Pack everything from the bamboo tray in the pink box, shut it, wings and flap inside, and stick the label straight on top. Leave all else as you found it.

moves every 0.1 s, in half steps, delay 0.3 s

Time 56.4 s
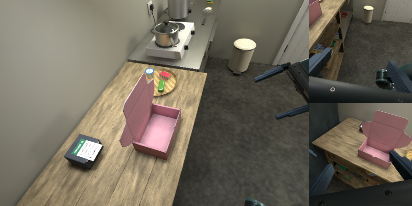C548 R563598334411545495481471594110e645634367 L534660267531539587591514461110e566681180

hold
B501499500
B502496501
B504492502
B507488503
B510484504
B512481505
B513477506
B515474507
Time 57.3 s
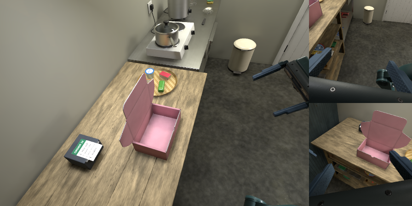C548 R562598338411545495480471594110e643634373 L534660271530539587591514462110e566681186

B517472507
B518469508
B519467508
B521466509
B522465509
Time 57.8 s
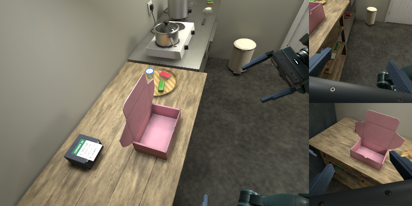C548 R559598351411545493478471593110e640634387 L532660283528539588592514464110e566681198

B522463510
B522462509
B522463509
B521464509
B521464510
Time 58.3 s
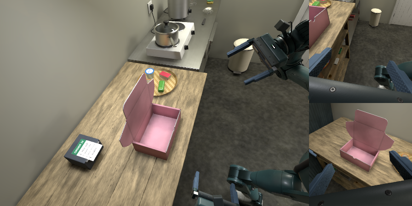C548 R553598374411545489474471592110e632634415 L529660305525539589594514468110e566681223

B521465509
B520467508
B518469508
B517471508
B516474507
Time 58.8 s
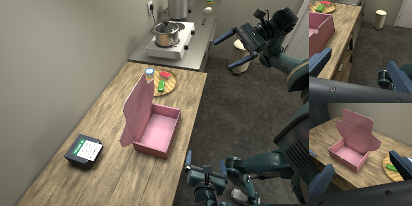C548 R547598395412545486471471591110e624634438 L525660325522539589595514471110e565681244

B514477506
B511480505
B509483504
B508487503
B506491502
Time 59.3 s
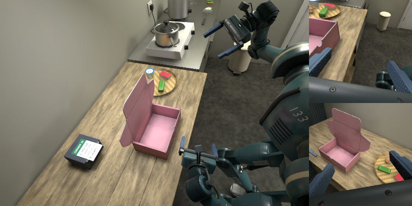C548 R542598409412545484469471590110e619634452 L522660339519539590595514473110e565681257

B503495501
hold
hold
hold
hold
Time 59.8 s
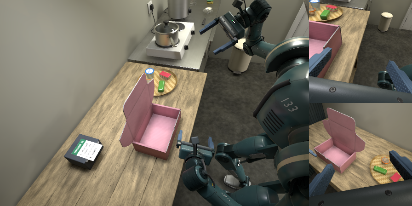C548 R540598416412545483468471590110e616634460 L521660345518539590596514474110e564681264

hold
R477492503492500492465 L487494484486502498460
R451488507485502485500e484442517 L473488467468500497460
R430498511483504478500e435460509 L454486450459492495460e406462464
R417510512482504471500e401480497 L443486439452486495460e395442440
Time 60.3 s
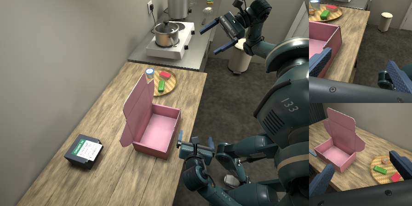C548 R538597416413546482467474591107e616631461 L520659344519543588595513473106e561680263

R409540513484506465500e418484493 L430480424450476494460e394412411
R412580517490510463500 L418472413450462494460e403384396
R423610522495512465500 L413462404457452495500e427372397
R434624522501510468500 L413456404464444498500e454386419
R449624522505508472500 L423452411470442498500e473402441
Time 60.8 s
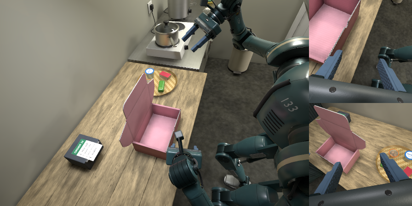C548 R518603419426564478468495595075e600624461 L505655328510573567599500485066e538667250

R462616523508508477500 L436454420479446498500e486422457
R472594521507508483500 L451462436487456499500e499440462
R481568514506506487500 L466472453491468501500e500456474
R490540509503504493500 L479482472496482500500
hold
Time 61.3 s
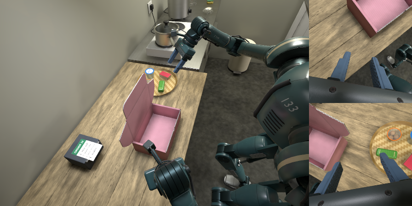C548 R503635425445582485475501597075e592631457 L484643304485589542593499536039e526638230

hold
hold
R500500500 L500500500
R500500500
R500498500
Re495504502 L500498500e493510506
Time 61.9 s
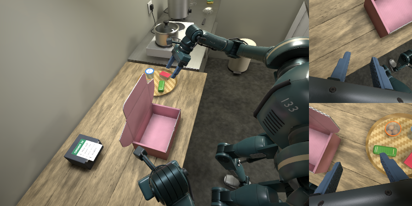C548 R501642427448585488478500598075e590634455 L480640299480591538588500547039e526632226

Re490512502 Le487518510
Re487518501 Le485522511
Re485518500 Le485522511
Re485518500 Le484522513
Re485518500 Le484522513
Re486518498 L500500500e484520513
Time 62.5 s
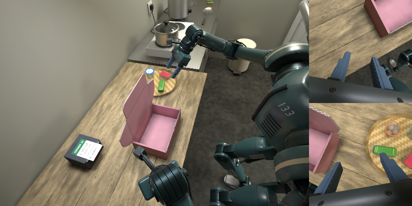C548 R501642427448585488478500598075e588637456 L480640299480591538588500547039e523636228

R500500500e487516499 L500502500e487518510
Re492510499 Le491512507
R500502500
hold
hold
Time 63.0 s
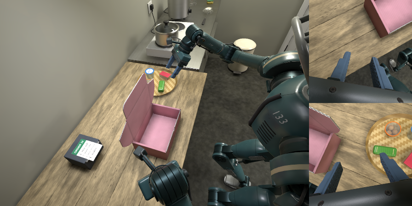C548 R501642427448585488478500598075e585642455 L480640299480591538588500547039e519642231

hold
R484518513501510498500
R464536528500522496500
R444554544499534493500
R433566556499542493500
R426574562499548493500
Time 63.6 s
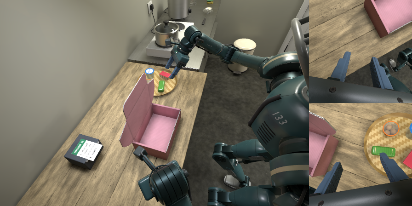C548 R499644429448585491483500599075e584642455 L480640299480591538588500547039e519642231

R423576563499552493500
R425574559501552494500
R431570555501550492500
R446554544501542494500
R463536530502528496500
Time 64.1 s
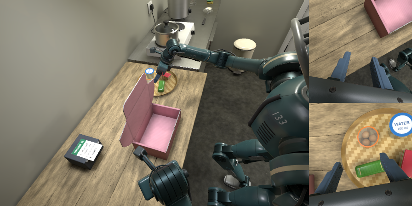C548 R480663445456589510526502597075e574645449 L480640299480591538588500547039e519642231

R480516516500514500500
hold
R499500502
hold
hold
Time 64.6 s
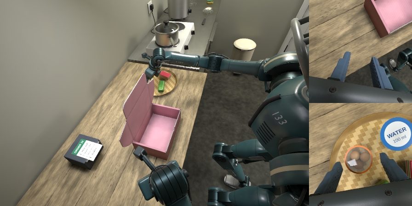C548 R469674453464591522551500586075e562643439 L480640299480591538588500547039e519642231

hold
R494516499500500500497
R486532498500500500496
R488538497
R496534498500500500497
R500522500
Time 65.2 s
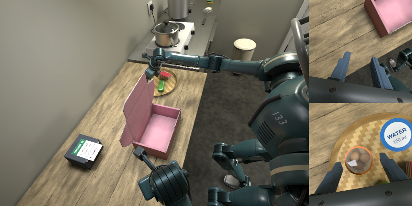C548 R468675454464591522551500586072e561643439 L480640299480591538588500547039e519642231

R500508500500500500497
hold
R500498500500500500497
hold
R500500500500500500497
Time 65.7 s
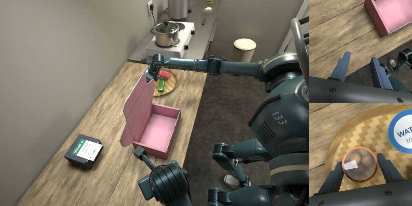C548 R467683453464591522551500586065e561645437 L480640299480591538588500547039e519642231

R500500500
R500500500500500500497
hold
R500496500
R503474497
R512452488
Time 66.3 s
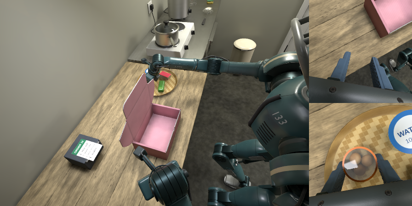C548 R467682453464591522551500586058e561645437 L480640299480591538588500547039e519642231

R536446461e522506520
R561452435500498500500e537522526
R575456421500496500500e539524525
R576456413500494500500e532512522
R568460403e516492518
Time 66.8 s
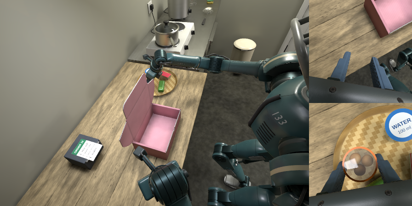C548 R472673447463591522551500586058e563645439 L480640299480591538588500547039e519642231

R556466394499496497500e501470513
R539472384499494497500e482450506
R524480378499494497500e465448490
R510488374498494499500e453450473
R499492371498492499500e444450459
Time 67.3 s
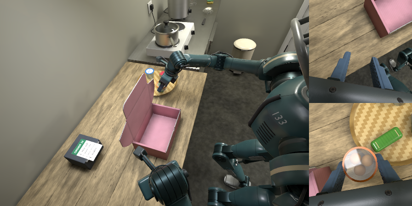C548 R490662421462590520547500588058e570645445 L480640299480591538589500547039e519642231

R489496373498492499500e436456440
R482500375500494500500e436462427
R479502376500494500500e440474418
R478502378498494499500
R479502382498494499500
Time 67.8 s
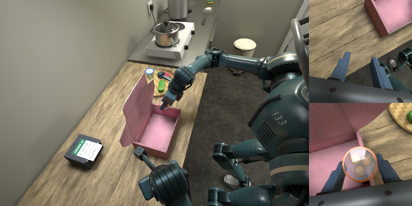C548 R490659386461590518542500591058e556631437 L480640299480591538588500547039e519642231

R479500391500494500500
R484500415
R490502441499496502500
R496500470
hold
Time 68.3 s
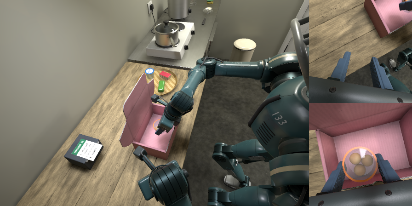C548 R484660352461591516537499593058e541626408 L480640299480591538588500547039e519642231

hold
R499500502
R497504501
R496528505498500499500
R497554507
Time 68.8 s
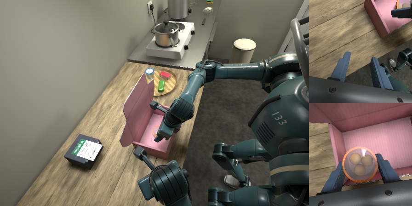C548 R483660349460590516536500593058e540626405 L480640299480591538589500547039e519642231

R498570506
R500574500
R500570500
R500558500
R500532500
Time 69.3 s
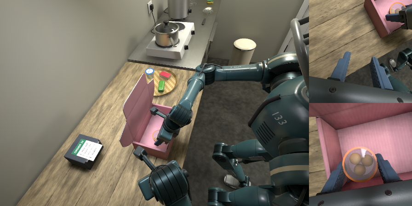C548 R483674350461591515536500593058e541633407 L480640299480591538588500547039e519642231

hold
R502500501
hold
R500500500501500498509
hold
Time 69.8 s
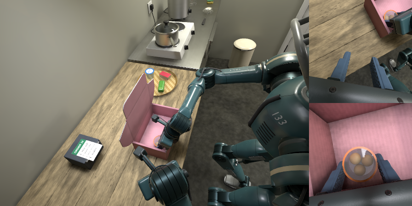C548 R483682350460591515536501593058e542637407 L480640299480591538588500547039e519642231

R500500500500500500500
hold
R500496500
R500474500
R501448503
R502432525
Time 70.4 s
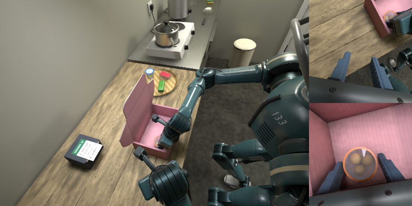C548 R483682350461591515536500593067e542637407 L480640299480591538588500547039e519642231

R506430557501502503497
R510444589501504503500
R513464612501504503497
R513476623501504503500
R513480623503504503497
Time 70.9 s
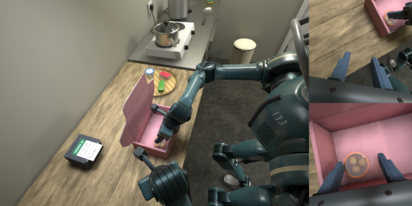C548 R484667358460590515537500593064e544630416 L480640299480591538589500547039e519642231

R513486623503504503500
R512496625501504503497
R511504627500508500500
R514510626501514498500
R512516625499516497500
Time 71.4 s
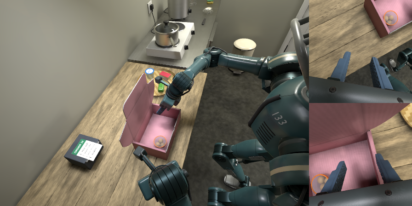C548 R487661389458589518540500592059e556628437 L480640299480590538589500547039e519642231

R512520625499514497500
R512522625499514497500
R510524624501514498500
R511526622501514498500
R511528622499514497500
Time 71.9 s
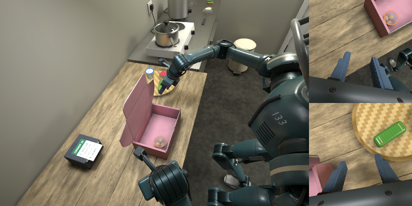C548 R492665427462590522551500586056e577630454 L480640299480591538589500547039e519642231

R511526618498514499500
R510524609500512500500
R508518584501510498500
R505514559501508498500
R501508529
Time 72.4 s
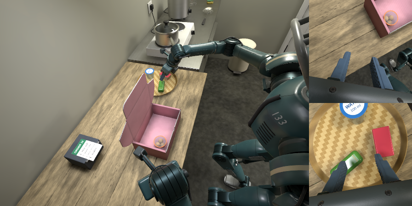C548 R494672457466591525561501579056e586632458 L480640299480591538588500547039e519642231

R501502509
hold
hold
hold
hold
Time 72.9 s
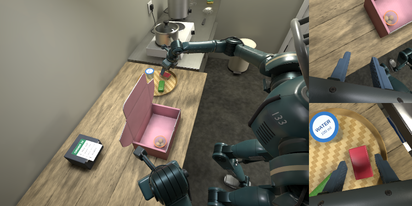C548 R496675471468591527565500576056e588632459 L480640299480591538588500547039e519642231

R499516497499494502497
R497534497499490502496
R498538499
R499532502500498500497
R500520500500500500500
R500506500500500500497
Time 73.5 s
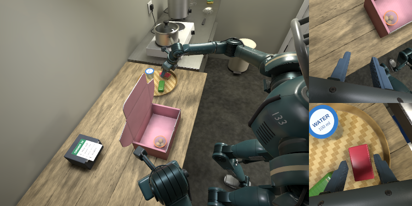C548 R495680471467591526562500579052e589634459 L480640299480591538589500547039e519642231

hold
R500500500500500500497
R500500500
R500500500500500500497
hold
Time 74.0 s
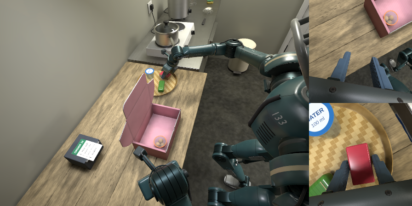C548 R495683471466591526562500579043e589635459 L480640299480591538588500547039e519642231

R500500500500500500497
hold
R501496498
R500476496
R499456487
R499454452500498500500
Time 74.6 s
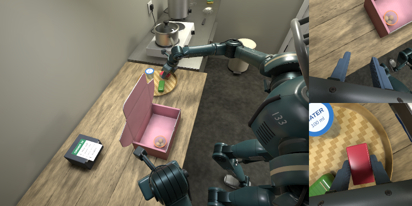C548 R495683471467591526562500579038e589635459 L480640299480591538588500547039e519642231

R499462417500494500500e492486499
R499466395500492500500e483488495
R500468389500494500500e472488490
R499468386500494500500
R499468386500492500500
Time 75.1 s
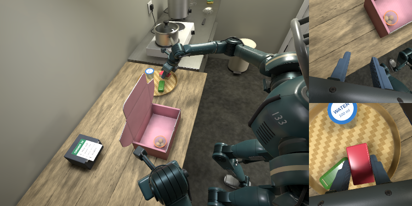C548 R495672454465591525559500581038e587632458 L480640299480591538589500547039e519642231

R498470388500492500500
R496472387498492499500
R492474386498492499500
R488476386500492500500
R483480386500490500500
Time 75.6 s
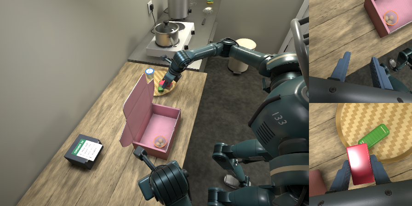C548 R495664426464590523554500584038e578630455 L480640299480591538588500547039e519642231

R479484387500488500500
R473492386498488499500
R467498390498488499500
R462500397500488500500
R464502406500488500500
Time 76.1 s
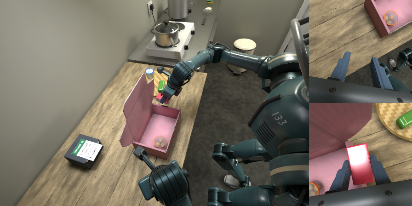C548 R490659395462590519545500589038e560628441 L480640299480591538588500547039e519642231

R472504427500492500500
R480502450499494502500
R489500474
hold
hold
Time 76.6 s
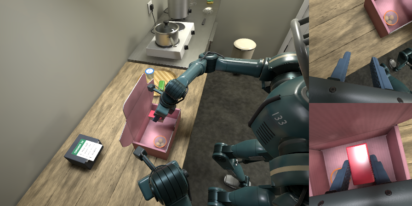C548 R481659370461591516537500593038e546626422 L480640299480591538588500547039e519642231

hold
R499520502
R499542502
R501554503
R499558502
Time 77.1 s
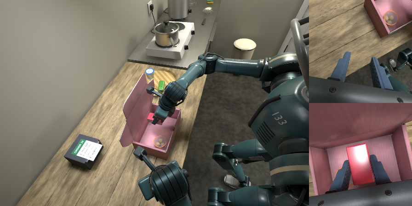C548 R480660368460590515536501593038e545626419 L480640299480591538589500547039e519642231

R500562500
R500562500
R500554500
R500540500
R500520500
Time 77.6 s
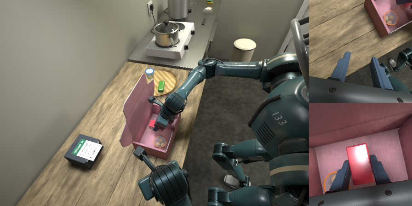C548 R480676368460591515536501593038e546634420 L480640299480591538588500547039e519642231

R502506501
hold
R500500500501500498500
hold
hold
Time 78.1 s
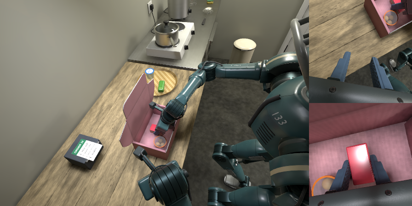C548 R480683368460591515536500593038e547638420 L480640299480591538588500547039e519642231

R500500500500500500509
hold
hold
hold
R500496500
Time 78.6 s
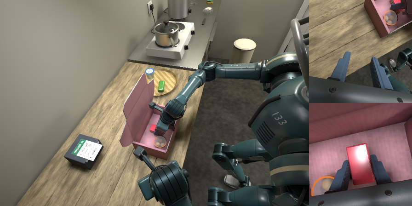C548 R480683368461591515536500593047e547638420 L480640299480591538588500547039e519642231

R500476500
R500450500
R502424505
R506410518500498500540
R515426552497498501540
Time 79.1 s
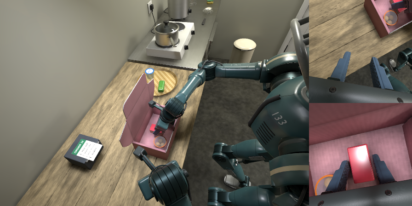C548 R480679368461591515536500593047e547637420 L480640299480591538588500547039e519642231

R524450586497496503540
R527474605497494503540
R525488609497494501536
R521502609496494500500
R516510611494494499500
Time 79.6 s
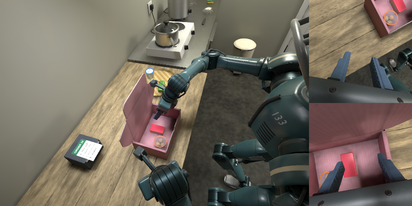C548 R485660385459590512533503594076e554628435 L480640299480591538589500547039e519642231

R509520611493492495500
R505526611492490492500
R499532608490490493500
R498536606490492493500
R496536601492492492500
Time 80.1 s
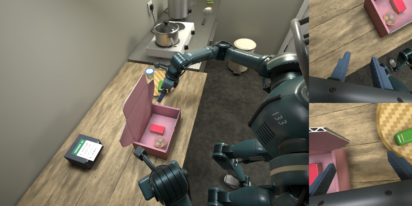C548 R489664416461592503526508596103e573631452 L480640299480590538588500547039e519642231

R496532590492492494500
R496524570493492495500
R498518549
R499508523500498500500
hold
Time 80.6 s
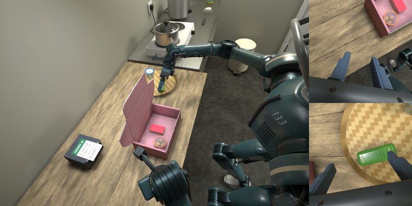C548 R488672440466594492519515597103e580634455 L480640299480591538588500547039e519642231

R499500502500500500500
hold
hold
hold
hold
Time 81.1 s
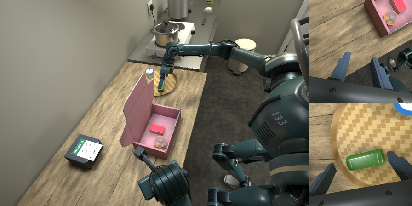C548 R488674445467594491518516597103e580634455 L480640299480591538588500547039e519642231

R503518499500498500497
R503538497500496500496
R503546499
R503540499500498500497
R500524500
R500508500500500500497
hold
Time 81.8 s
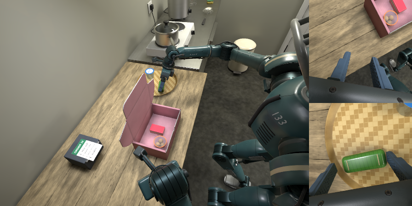C548 R488680444467594490516516597099e581637455 L480640299480591538589500547039e519642231

R501508498498500499497
hold
R499508497498500499497
hold
R500504496
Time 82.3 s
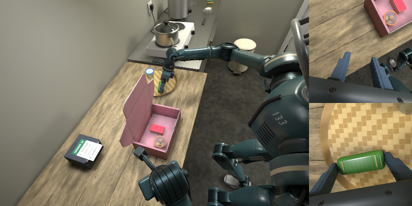C548 R488682445467594491516515598091e581637455 L480640299480591538589500547039e519642231

R501484494
R503460484498494499500
R512444453501476503497
R523444421503458503496
R528446403505448504508
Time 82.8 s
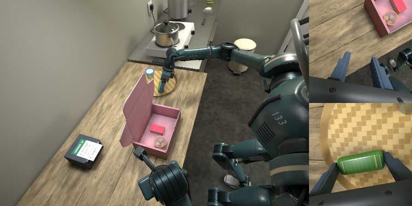C548 R488680444467594491515515598088e581636455 L480640299480591538588500547039e519642231

R528446399505446504500
R526450398505444504500
R525456402505444504500e476480490
R517462409505446504500
R510470415505446504500
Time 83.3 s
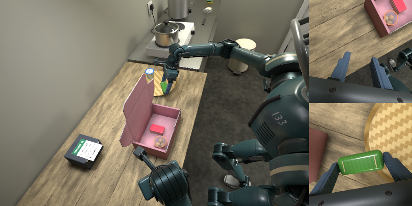C548 R494666423469593482478511597087e581633456 L480640299480591538588500547039e519642231

R498480412506448502500
R488488410507450503500
R473502417507448503500
R462514427506450502500
R462516442506458502500
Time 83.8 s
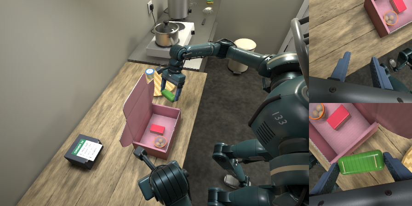C548 R498657398478594473432505573087e571629450 L480640299480591538589500547039e519642231

R472512460506468502500
R485506478502484501500
hold
R499500502499500502500
hold
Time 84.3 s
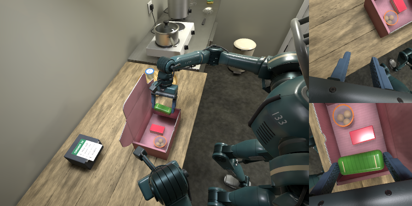C548 R489660380489595471407501538087e555628436 L480640299480591538588500547039e519642231

R500502500
R500520500
R501540503502500501500
R500554504
R499560502
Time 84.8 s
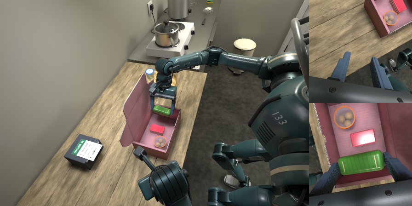C548 R488661379489595471407500536087e555629435 L480640299480591538589500547039e519642231

R500564500
R500560500
R500552500
R500542500
R500522500
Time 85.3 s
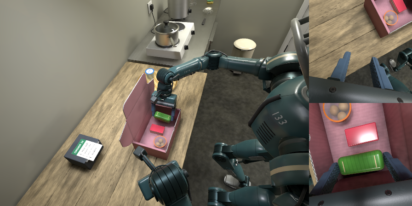C548 R488675379489595472407500536087e557635436 L480640299480591538588500547039e519642231

R500508500500500500508
hold
hold
hold
hold
R500502500500500500510
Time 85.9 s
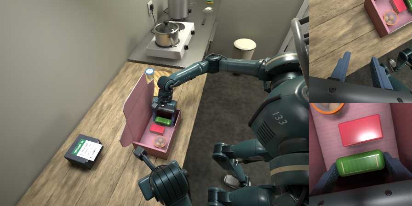C548 R489684379488595471407499536085e558639436 L480640299480591538588500547039e519642231

R500502500500500500509
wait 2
R500484500
R500458500
R505430509499506502500
R516410524497516503500
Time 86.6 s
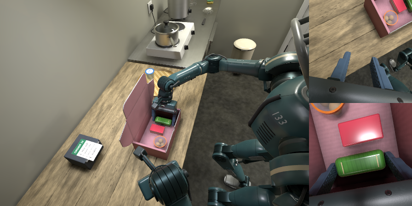C548 R489684379489595471407500536094e558639436 L480640299480591538588500547039e519642231

R527408549495530507497
R537414570492544509500
R532432588491552511500
R513456597493554510497
R494476602494556508500
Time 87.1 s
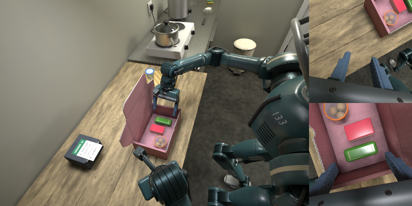C548 R492665385482594472412497548094e562632442 L480640299480591538589500547039e519642231

R476492607496556509497
R465506613497556507500
R458516619497558507497
R454522624499560508500
R452526623499558508497
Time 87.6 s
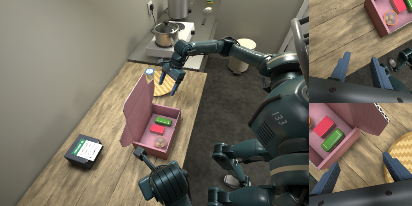C548 R493654415458589484453494588085e580629456 L480640299480591538589500547039e519642231

R453528621497558507500
R451530620497558507497
R450532616497558507500
R455534611497556507500
R462528595498546506500
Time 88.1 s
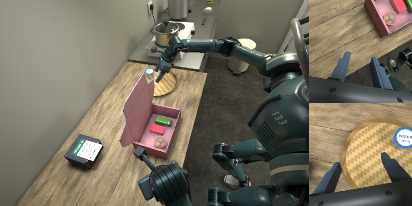C548 R481660446449586505503495600079e581631456 L480640299480591538588500547039e519642231

R470520570498534504500
R481512540501522503500
R492506514502510501500
hold
R498500499
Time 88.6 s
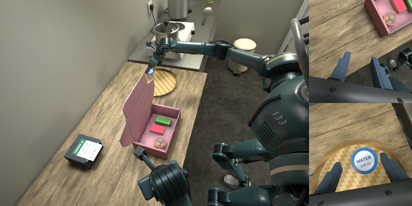C548 R471667473452584526548500588076e571631450 L480640299480591538588500547039e519642231

hold
hold
hold
R502520494500500500497
R504540491498500499496
R504546495498500499497
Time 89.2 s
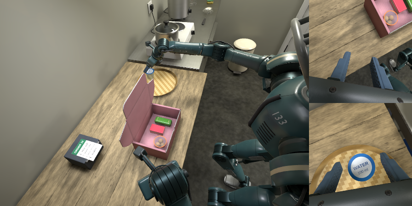C548 R469668475453584529552500586076e569631449 L480640299480591538588500547039e519642231

R503540499
R500524500500500500497
R500508500
R500500500500498500497
hold
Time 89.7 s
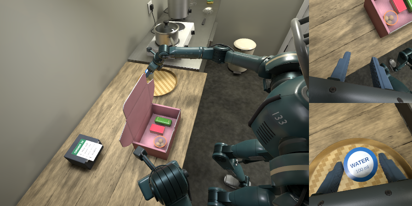C548 R470677474454584528551500586067e570635449 L480640299480591538588500547039e519642231

R500500500500500500497
hold
R500500500500500500497
hold
R500500500500500500497
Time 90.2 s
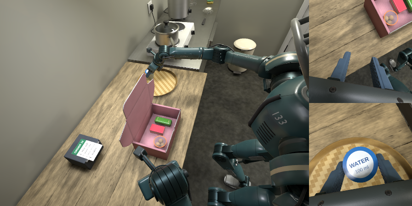C548 R470678474453584527551500586061e570636449 L480640299480591538588500547039e519642231

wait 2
R501496498
R502476494
R506452485500498500500
R520450448499492502500
R536462411499486502500
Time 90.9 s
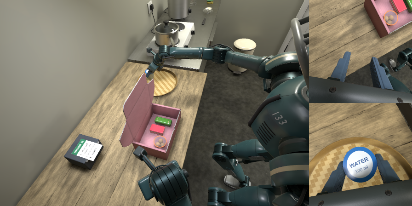C548 R470678474453584527551500586057e570636449 L480640299480591538588500547039e519642231

R545468395500482500500
R545468389500482500500
R545470384500482500500
R545470384500482500500
R543470384500480500500e501488503
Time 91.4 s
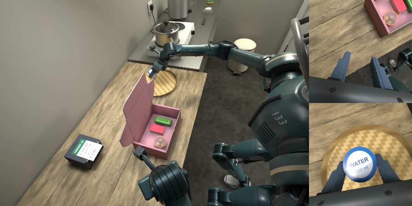C548 R477666457450584523543500590057e578634454 L480640299480591538589500547039e519642231

R536470380498480499500
R527474377498480499500
R517478374500478500500
R504482373500480500500
R493484375498484499500
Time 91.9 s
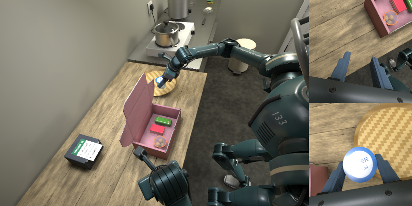C548 R489658425447583514526500597057e580632455 L480640299480591538589500547039e519642231

R477488377499484497500
R460494381500484500500
R447498386500486500500
R440502392500486500500
R440504396500486500500
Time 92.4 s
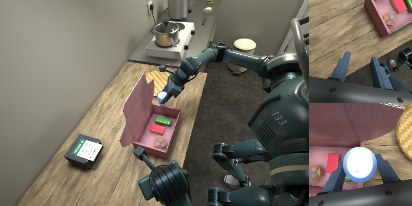C548 R488653391446584505509500600057e563631444 L480640299480591538588500547039e519642231

R445504405500488500500
R455502427499490502500
R467500449499492502500
R482500475
hold
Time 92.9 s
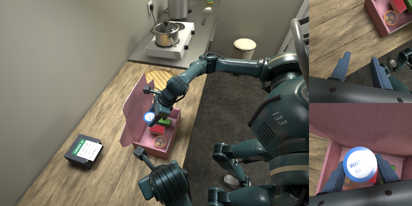C548 R471654359446584498495500600057e544628417 L480640299480591538588500547039e519642231

hold
hold
R497520503
R494540504498502499500
R497554503
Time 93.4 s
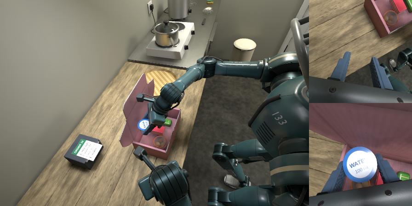C548 R468654354446584496492500600057e543627414 L480640299480591538589500547039e519642231

R499560502
R500562500
R498560499
R500552500
R500540500
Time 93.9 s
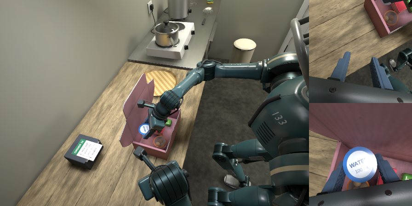C548 R467665355446584496493501600057e544633415 L480640299480591538588500547039e519642231

R500522500
R501506498
hold
hold
R500500500500500500509 L483492519498512499494e484486513
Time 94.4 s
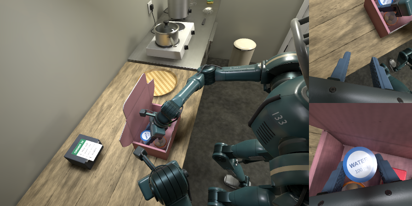C548 R467678355446584496493501600057e545639415 L480640299480591538588500547039e519642231

R500494500 L464482539498526499500e465466531
R499474502 L445474557497540501500e450446550
R503450503500500500497 L433470569497550501500e446436564
R516434520500494500500 L427472580498556499500e446424579
R530430541500486500500 L427480584498558499500
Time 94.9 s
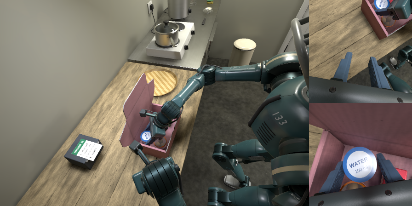C548 R467677355446584496493501600066e545638415 L475637305486591539594500534033e512635238

R546448565499478502497 L432490582497554501500
R558470579499470502500e528498556 L440498579497550503500e473438610
R567478587500468500497e573498603 L452502566497540501500
R571480593499466502500 L464502548499530502500
R572476596499464502497 L481504529499518502500
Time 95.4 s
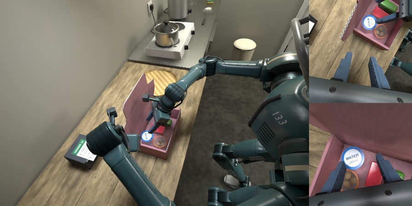C548 R474662363446583490484501599060e549633426 L457632325505592538599499487033e501621260

R568476594500462500500 L492502509
R561474596500458500497
R551470600500452500500 L500502500
R524464597498448499497
R490460589498446499500
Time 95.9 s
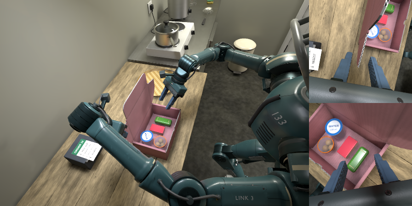C548 R493655388451583473452500588054e573632451 L450632336513593534593500464033e500612279

R453462565499450502497
R427466538499454502500
R426474521502462501497
R441482512502472501500
R465490507502484501497
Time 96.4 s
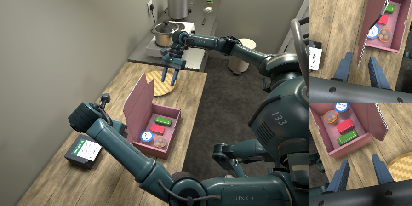C548 R493644413470582450415501553045e574628453 L450632336513593534593500464033e499612279

hold
R497500501502500501497
hold
L500500500500500500488
R496506494 L500504500
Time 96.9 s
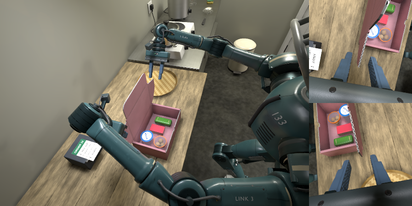C548 R482640416480582446407501536039e563623445 L449632336513593534593500464033e499612279

R493514486500500500486 L502512501500498500500
R491522481 L503520503
R492526479 L503524508
R492528479 L502524510
R493530480 L502524510
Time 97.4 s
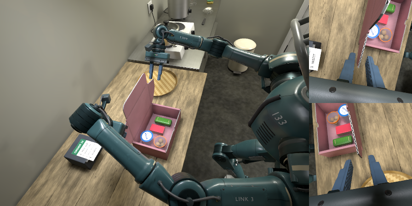C548 R481641415479582446407500536027e563623444 L450633336513593534594500465021e499613278

R493528482 L503522508
R494522484502500501478 L504520506500500500478
R496516489 L503512503
L499504502
hold
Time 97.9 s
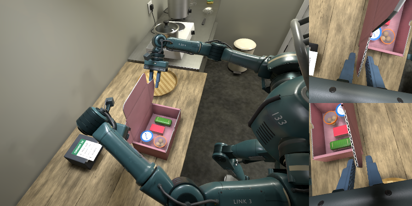C548 R479649409480582446407500536022e562627443 L451640338513593535594500465021e499617277

L500500500
R503498499499508502500 L503500499500492500500
R508498497499518502500 L505500498500482500500
R513498495499530502500 L510500498500468500500
R517498490499542502500 L514500497501456498500
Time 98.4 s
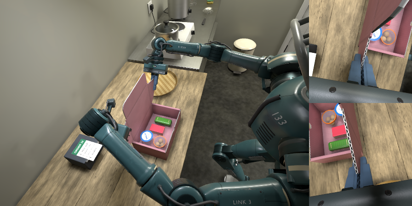C548 R479651408479582447407500537002e562629443 L451642339512593535594501466002e499618276

R519498486499552502500 L516500498499448497500
R519498482497558501500 L518500499499440497500
R518498477499564502500 L521500502500436500500
R518498473498566504500 L524502504499432502500
R517500470498566504500 L524502506501432503500
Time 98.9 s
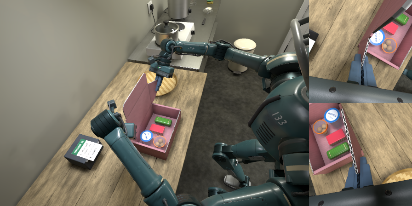C548 R482651406463582457424500564002e571631450 L454642338500593538600501497002e500622267

R513500469498568504500 L522502509501432503500
R510502467499566508500 L521504511503432503500
R505504467500564511500 L523504512505434509500
R505508467500558515500 L524506510508440512500
R506510470500552520500 L525508508511448515500
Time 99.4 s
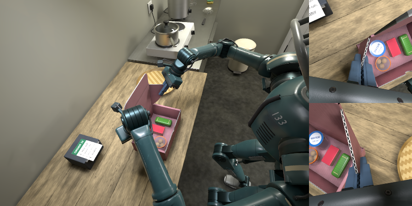C548 R487652399442580488477498597002e574629452 L460642340475592532582502557002e501623260

R507512473501544524500 L525512508514456519500
R506514476502536527500e468514467 L524514506515464522500
R507516479501526529500e476498475 L523516503514472523500
R508518482503518529500e483486484 L522518501513480525500
R508520486507508529500e489482491 L520520498512488527500
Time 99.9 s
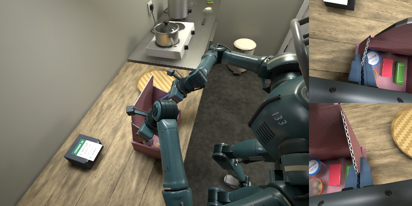C548 R489654391432569523531499595002e562632443 L466644342450584521540500592002e501625260

R509520493511496526500e499480502 L517520496508496527500
R509518499514486519500e508478512 L514518497504500521500
R508514501515480511500e511458515 L509514499502500516500
R506510502511484505500e506450511 L506512501501500509500
Re501468503
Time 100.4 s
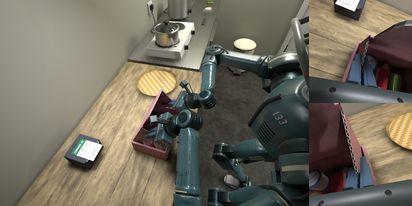C548 R491658388420546537544504590002e558629439 L472648341428565523524493597002e503630256

R501504498501496498500
hold
Re499488497 L500500500500500500500
hold
hold
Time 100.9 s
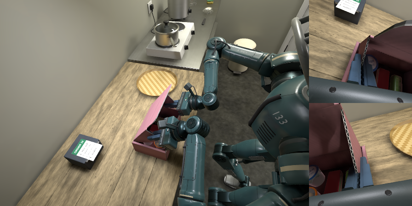C548 R492660389414538533535499594002e560620441 L474650341423559524525492597002e504632255

R501502498
hold
L500500500500500500500
hold
hold
hold
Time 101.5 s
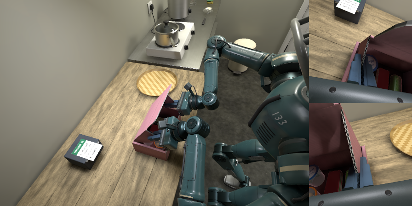C548 R492660389414539533535499594002e559619441 L474650340423559525524491597002e504633254

L499500502500500500524
hold
hold
hold
hold
hold
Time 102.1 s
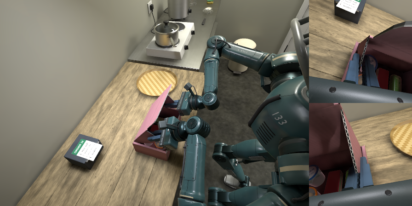C548 R493660389414539532535499594002e559619441 L474650340423559525524491597013e504633254

L505496498497500501500
L519484495495502502500
R500504500500500500500 L535464493493506501534
L543438492487516501500
L539418491478526501500
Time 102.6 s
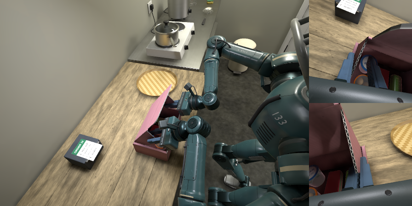C548 R493660389414539532534499594002e559619441 L475649340423559524525493597026e504633255

L532408492470536500500
L524406495465542500500
L513410495465544500500
L501420498465544500500
L486432503465544500500
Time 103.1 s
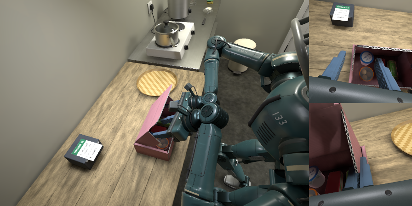C548 R493660388413538532534500594002e559619441 L485629338428563530547512588060e503621254

L467446506465546500500
L441462510467546501500
L426478516467544501500
L428494526465544500500
L446508536463544500500
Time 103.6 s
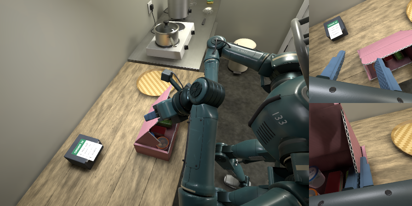C548 R493660388413538532534500594002e559619441 L479609339443574535579538548060e504607256

L472520551462542501500
L497528564461540501500
L521534574459536500500
L534536573462534501500
L533528560471526501500
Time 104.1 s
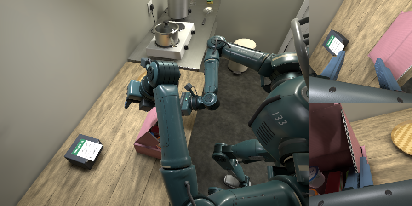C548 R493660388413538532534500594002e559619441 L468611350456586527589546497060e501603272

L522520540482518501500e508480543
L510510517491508501500
L503502503
hold
hold
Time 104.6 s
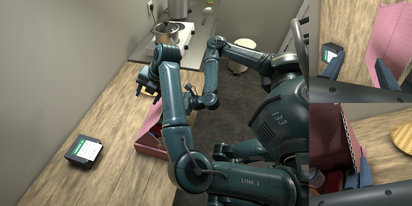C548 R493660388413538532534500594002e559619441 L475618364460591514585542468060e503598288

L518506488501500498500e501494478
L536514476502500496500e500490463
L537516479502500494500e500496470
L530520487499500493500
L525526491496500489500
L525534491494500484500e498502499
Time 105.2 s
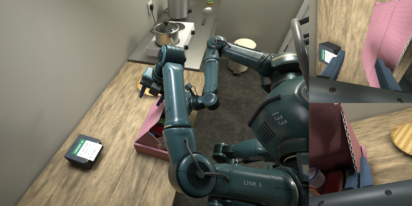C548 R493660388413538532534500594002e559619441 L479619361461591514585542468060e503597284

L521540492491500476500e500498500
L516546494489500469500e498508510
L510552498488500467500
L504554500486502466500e495520526
L500550500487502468500e498512525
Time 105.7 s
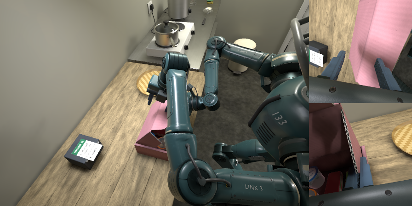C548 R493660388412537531533500594002e559619441 L486627359475596510591527467059e503598282

L495546502490500472500e498514525
L490542502493500480500
L488536503496500489497
L487528505498500499500
L487520505502500505494
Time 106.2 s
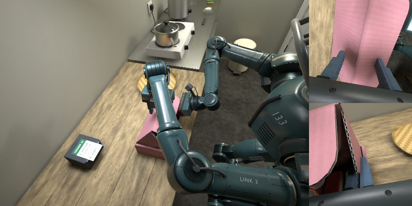C548 R493661388412537531533500594002e559619441 L486639359503600500594497466060e502602289

L489514504503500508500
L490514502502500510490
L493510501
R498500504501502498518 L498506499
L500504500500500500497
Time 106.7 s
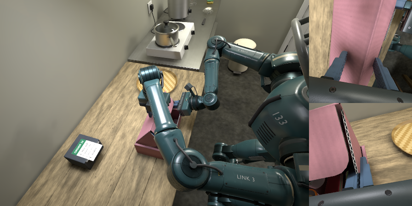C548 R493660388413538531534500594002e560619441 L484643360503600500594497466052e502604289

hold
L500504500
R503498497
R519492491e496490494
R521492492e497484497
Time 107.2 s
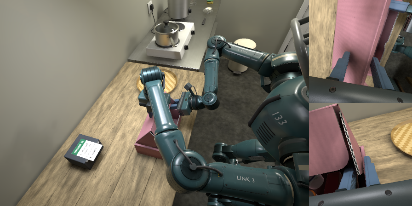C548 R493660389413539532534500594020e560619441 L483644360500600501594501466042e501604288

Re499494497
R500500500
hold
R500500500 L500500500500500500500
R500502500
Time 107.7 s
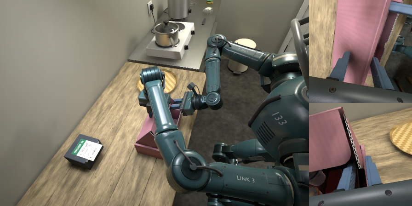C548 R496659388413539532534499594020e559617441 L483644360500600501594501466042e501604288

hold
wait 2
R512494497 L500502500498500499500
R525488491e498480495 L501504498
R538482488e494454489
R544480484e492442483
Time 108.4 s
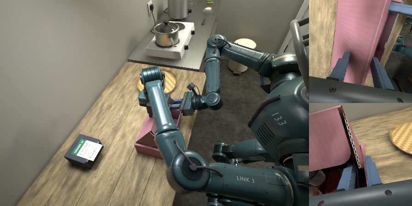C548 R496659388414539532534499594020e559617441 L483644360500600501594501466042e502604288

R536484492501500498500e497452486
R527492507e510466502 L501506498
R524496541500500500500e537470526 L506512496502500510500
R525496569e566478559 L513520495505500519500
R511480585 L518528493508500527500
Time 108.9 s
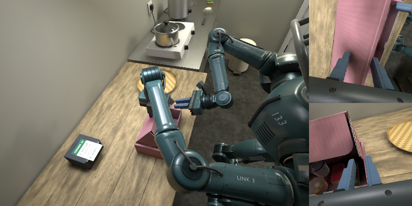C548 R505655385414539532534499594020e558607438 L483644360499600501594501466042e502604288

R496466585502496496480 L519534491511500531500
R488474558506480487500 L518536493512500533500
R485488524508462475500 L517538492510500533500
R482492507510452472500 L514538493511500531500
R482492501510448472500 L509536493510500528500
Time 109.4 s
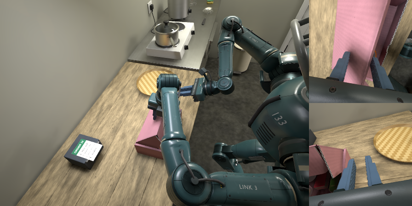C548 R509650403413540531533499594020e579601452 L487648359479598508592522467042e501604280

R480494500511448470500 L506532496509500525500
R480494500511450470500 L505528498507500520500
R481492498509452473500 L503518499504500511500
R482492501508454475500
R481492505509456473500e475500493 L498504499
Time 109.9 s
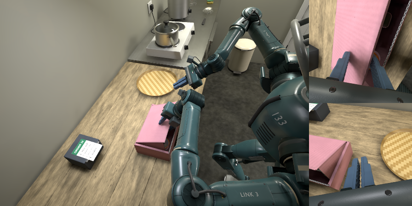C548 R505648406421561499489487599000e600597459 L491657357452586518581551471042e501607274

R478492506510454472500e457516495 L498504499498500499500
R477492508509450469500e443510486
R475488507509448469500
R478488506509452473500
R482490506507462479500
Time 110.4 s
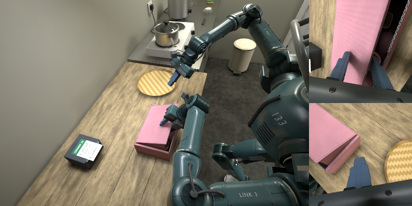C548 R498645408449581473441490580000e592593455 L491659357447583519578556472042e500608274

R489492506504476486500
hold
hold
hold
hold
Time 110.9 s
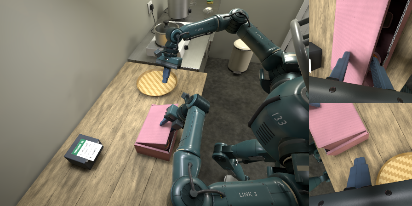C548 R494642409477590464417500555000e579594450 L491659357447583519578556472042e500608274

hold
R497502501
hold
R499502502
hold
hold
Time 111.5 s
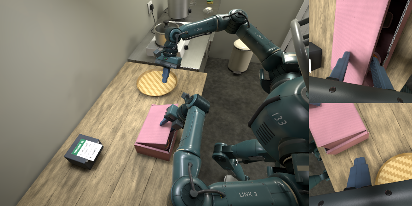C548 R494642410477590464416500555000e579594450 L491659357447583519578556472042e500608274

L511506496498498495500
L522508490498496490508
L525510491494498484500
L520512493492500477515
L516516494492500473500
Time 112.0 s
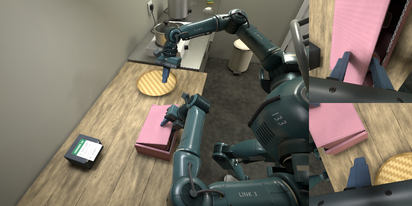C548 R493642410477591464416500555000e579594450 L492659356449584518579554472042e500608274

L513518495491500475509
L512522497492500479500
L508522497494500484500
L507524499496500489500
L504524500499500493500
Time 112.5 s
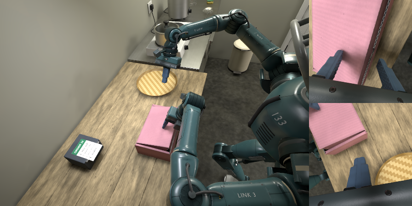C548 R494642410477591464416500555000e579594450 L498663355469594511589533469068e500610275

L503520499
L500516500
L500510500
L500510500
hold
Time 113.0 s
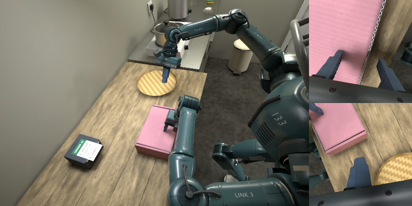C548 R494642410477591464416500555000e579594450 L499668354474596509591528469068e500613275

hold
L496486498499500497469
L487466494
L452458486504500506500
L417462475507500514500
L397468467507500518500
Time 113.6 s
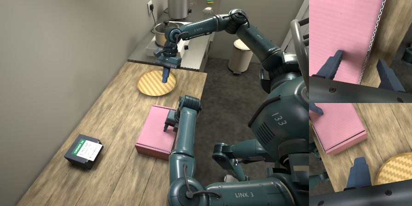C548 R494643410477591464416500555000e579594450 L498667354473596509591528469068e500612275

L390472466507502518500e510492452
L390474466509502519500
L389476465510502522500
L386486466509502524500
L385494468510500528500
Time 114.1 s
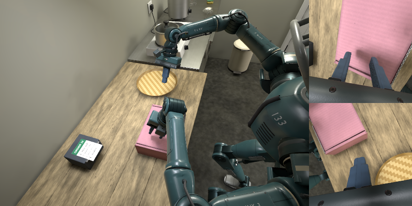C548 R494642410477590464416500555000e579594450 L476658348462592515586540470038e501610265

L384504470512498538500
L386516471513498545500
L394526474513498547500
L406530480513498545500
L430526485511498535500
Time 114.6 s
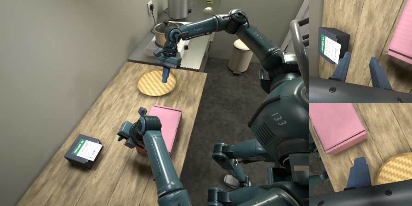C548 R494642410477590464416500555000e579594450 L444654339441577524573564475038e503614255

L454518491507500525500
R500500500 L477508499505500513500
hold
hold
L502502501
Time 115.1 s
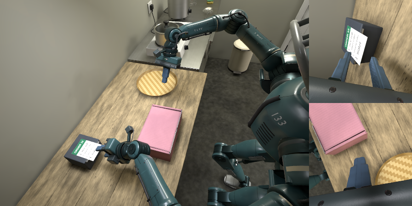C548 R493642410477591464416500555000e579594450 L422660334418549529546587483038e504625253

hold
hold
L482510507
L463518515499502502500e488500534
L458522517e489502537
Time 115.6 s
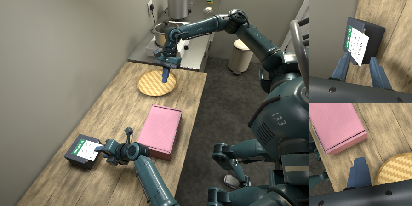C548 R493642410477591464416500555000e579594450 L421661334417547530545588485038e504626253

L464518513500500500462e490508535
L480512507
hold
L500498500
hold
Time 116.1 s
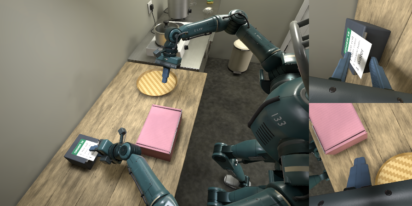C548 R494643410477591464416500555000e579595450 L412666337417547530544588484032e501627260

hold
hold
hold
L505512498
L515496496
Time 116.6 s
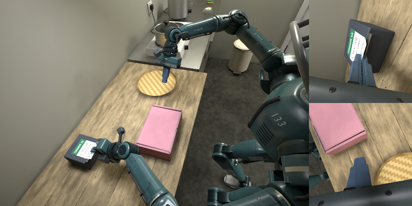C548 R494642410477590464416500555000e579595449 L411664337416545530543589485000e501627261

L525474491
L528448490
L520438493
L518432499
L523426503
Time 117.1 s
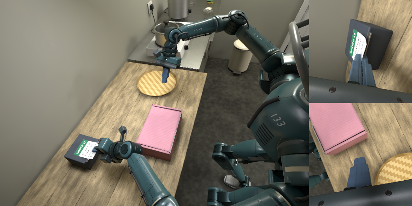C548 R494642410477591464416500555000e579595450 L415660336417546530544589484000e502625259

L547440518
L575464532
L595484543e499486502
L605498549500498500500e496486515
L611504552
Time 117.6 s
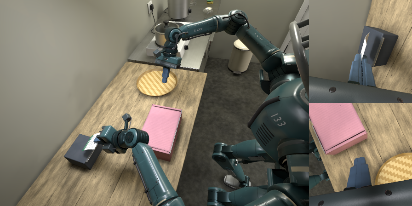C548 R493642410477590464416500555000e579595450 L427642339417547530544588484000e503616254

L611508552
L611504552
L611506552
L603504548500498500500
L596504545
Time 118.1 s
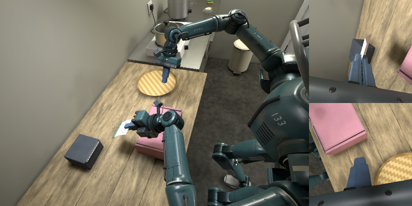C548 R493642410477591464416500555000e579594450 L458642353417547529544588484000e501614261

L576504535
L553504525
L525502513
L507500505
L500500500
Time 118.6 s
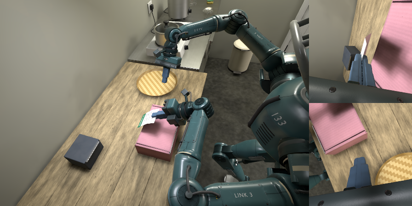C548 R493642410477591464416500555000e579594450 L481644363416547528544588485000e499614277

hold
R499502497 L503502499
R492508479502498501500 L512512498
R481516457 L520522498
R473522441500498500500 L521528496e499506508
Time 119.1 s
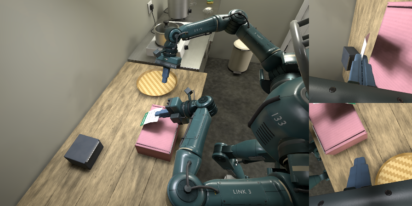C548 R493642410477590464416500555000e579594450 L482644363416547529544588485000e499614278

R470524433 L519530495e499494506
R470526428 L520530493e501486507
R471526426500498500500 L520532493e501492509
R468526428 L518530493e501492509
R468526428 L518528494e500490511
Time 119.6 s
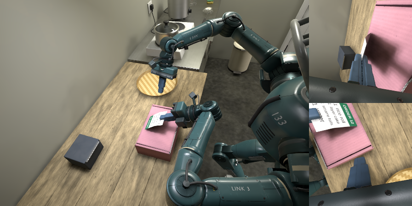C548 R487648396477591465416500554000e571594444 L487650362416547529544588485000e499615280

R470528428500498500500 L515526496e503482514
R471526431 L511526496e503480514
R474526439 L508524497e502494512
R478524449499498502500 L505520498e501504509
R485530463 L503512499
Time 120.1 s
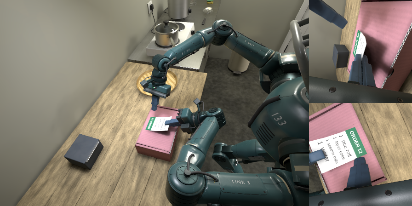C548 R478655376478591464415500552000e557596432 L492658361416547529544588485000e500611283

R489530474 L500504500
R494528484
R497524492
R498518499
R500516500
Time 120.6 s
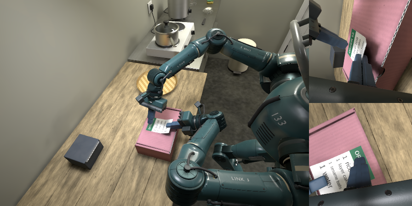C548 R474663364478591464414500551000e550600423 L493662360417547529544588485000e500611285

hold
hold
R500512500 L500498500500500500513
R500510500 L503494499
R500508500 L512494497e503482508
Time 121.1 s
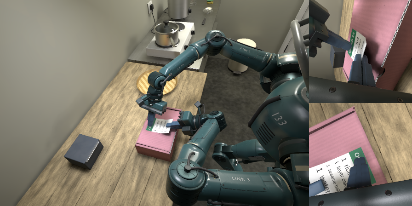C548 R473665364478590464414499551000e549602422 L493662360416547529544588485000e500611285

L524498491e506470516
L532498481e507464514
L530498470e506466502
L509498447e503474467
L483498432e501482426
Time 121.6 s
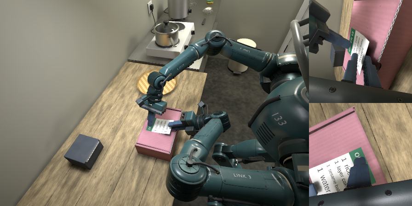C548 R473665364478590464414499551000e549602422 L497661359416547529544588484013e501608287

L465502435e504490415
L459508448e505498422
L470514470e503504453
L483516488
L492516499500500500500
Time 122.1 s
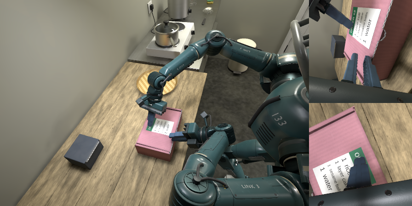C548 R473665364478591464414499551000e549602422 L495661344416547529544588485013e502601275

R504508500 L496516500
R520510493
R538510488
R550510484
R554510480e517476512 L494514499
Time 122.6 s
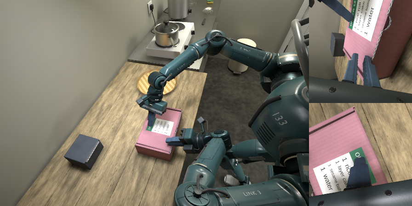C548 R475665364477590464414499552000e549601423 L492663341416546529543589485012e502603269

R554510480e516474509
R554510480
R555510482
R551510478
R526510465
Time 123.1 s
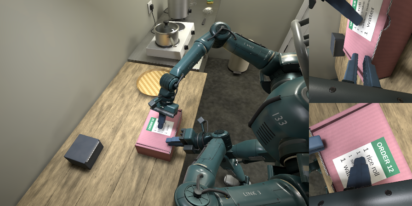C548 R486666360477590464414498552000e553596426 L492663341416546529543589485012e502603269

R498508454
R472508469
R456506496
R446506514
R442506519
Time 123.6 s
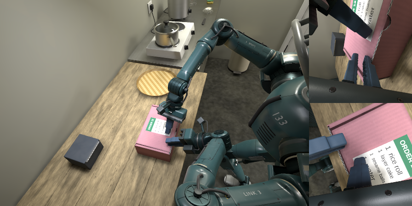C548 R492666352478591464414499551000e554592424 L491663341416545529543589485011e502603269

R444506519
R443506521
R443506521
R446506525
R471506538
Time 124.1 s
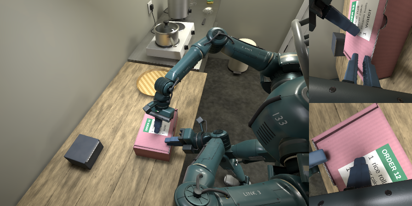C548 R480666355479591464414500551000e549598421 L491663341415545529542589486011e502603269

R497508553
R512508564e523494543
R520508561e526490541
R532508533
R543508505
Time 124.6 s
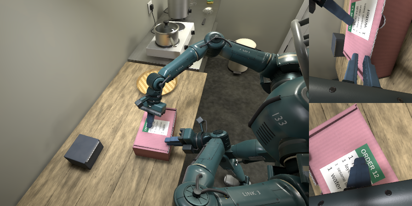C548 R474665365478590463414500551000e549602423 L491663342416544530542590486011e502603269

R553510488
R554510480
R557510479
R557510479
R555510478
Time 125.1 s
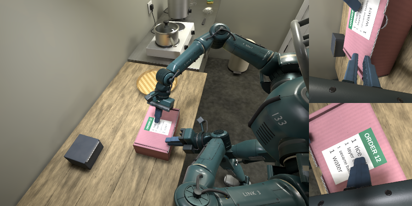C548 R484666367477590464414498552000e556598430 L491663341416545530543589486011e502603269

R552510481
R536510487
R516508494
hold
hold
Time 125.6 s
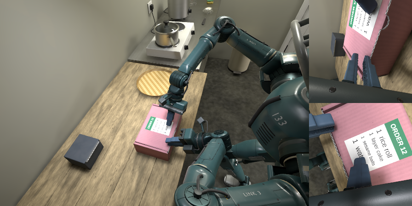C548 R496666363477590464414498552000e560593433 L492663341416545529543589485011e502603269

R503488497 L497496501
R504466502499500497540 L497474501498500495539
R504448515492500503540e526482520 L501454498498500490500
R509440530486500507540e543490542 L504444495494500482500
R514436549480500511540 L507438494491498475500
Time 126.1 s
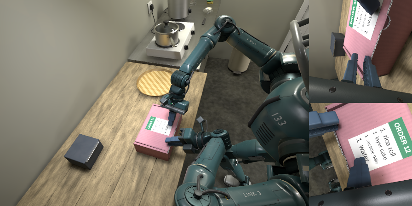C548 R497663363478591464414500552000e561592433 L491660341417547529545588484016e503601267

R517430562476500516532 L508436492489498469500
R518432564474500515500 L509446493490500472500
R517438557477498514500 L509462495494502478500e523472477
R513454545483498510500 L503482497497500488500e513484490
R510468533486500507500 L501494498
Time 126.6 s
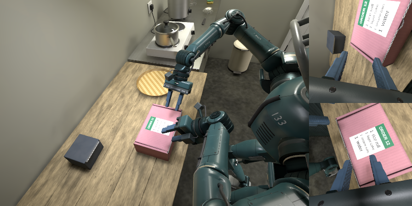C548 R500646375469580449414500552041e574593446 L493645339428565524561576479050e509591258

R504484517 L500500500
hold
hold
hold
hold
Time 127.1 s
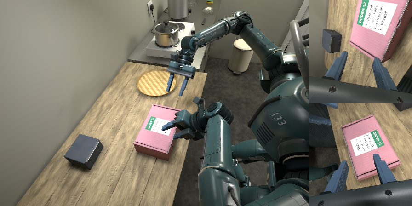C548 R503637384464571439414500551050e587599456 L494641339433571523567571477050e512587255

L500502500
hold
R501500498 L500502500
L500502500
hold
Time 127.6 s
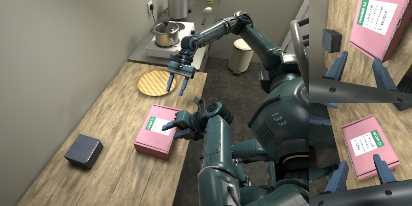C548 R503637384464571439414500551050e587599456 L494642339433571523567571477050e511587255

hold
hold
hold
hold
hold
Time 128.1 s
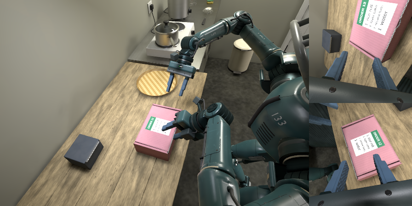C548 R503637383464571439414500551050e587599456 L494642339433571523567571477050e511587255

done
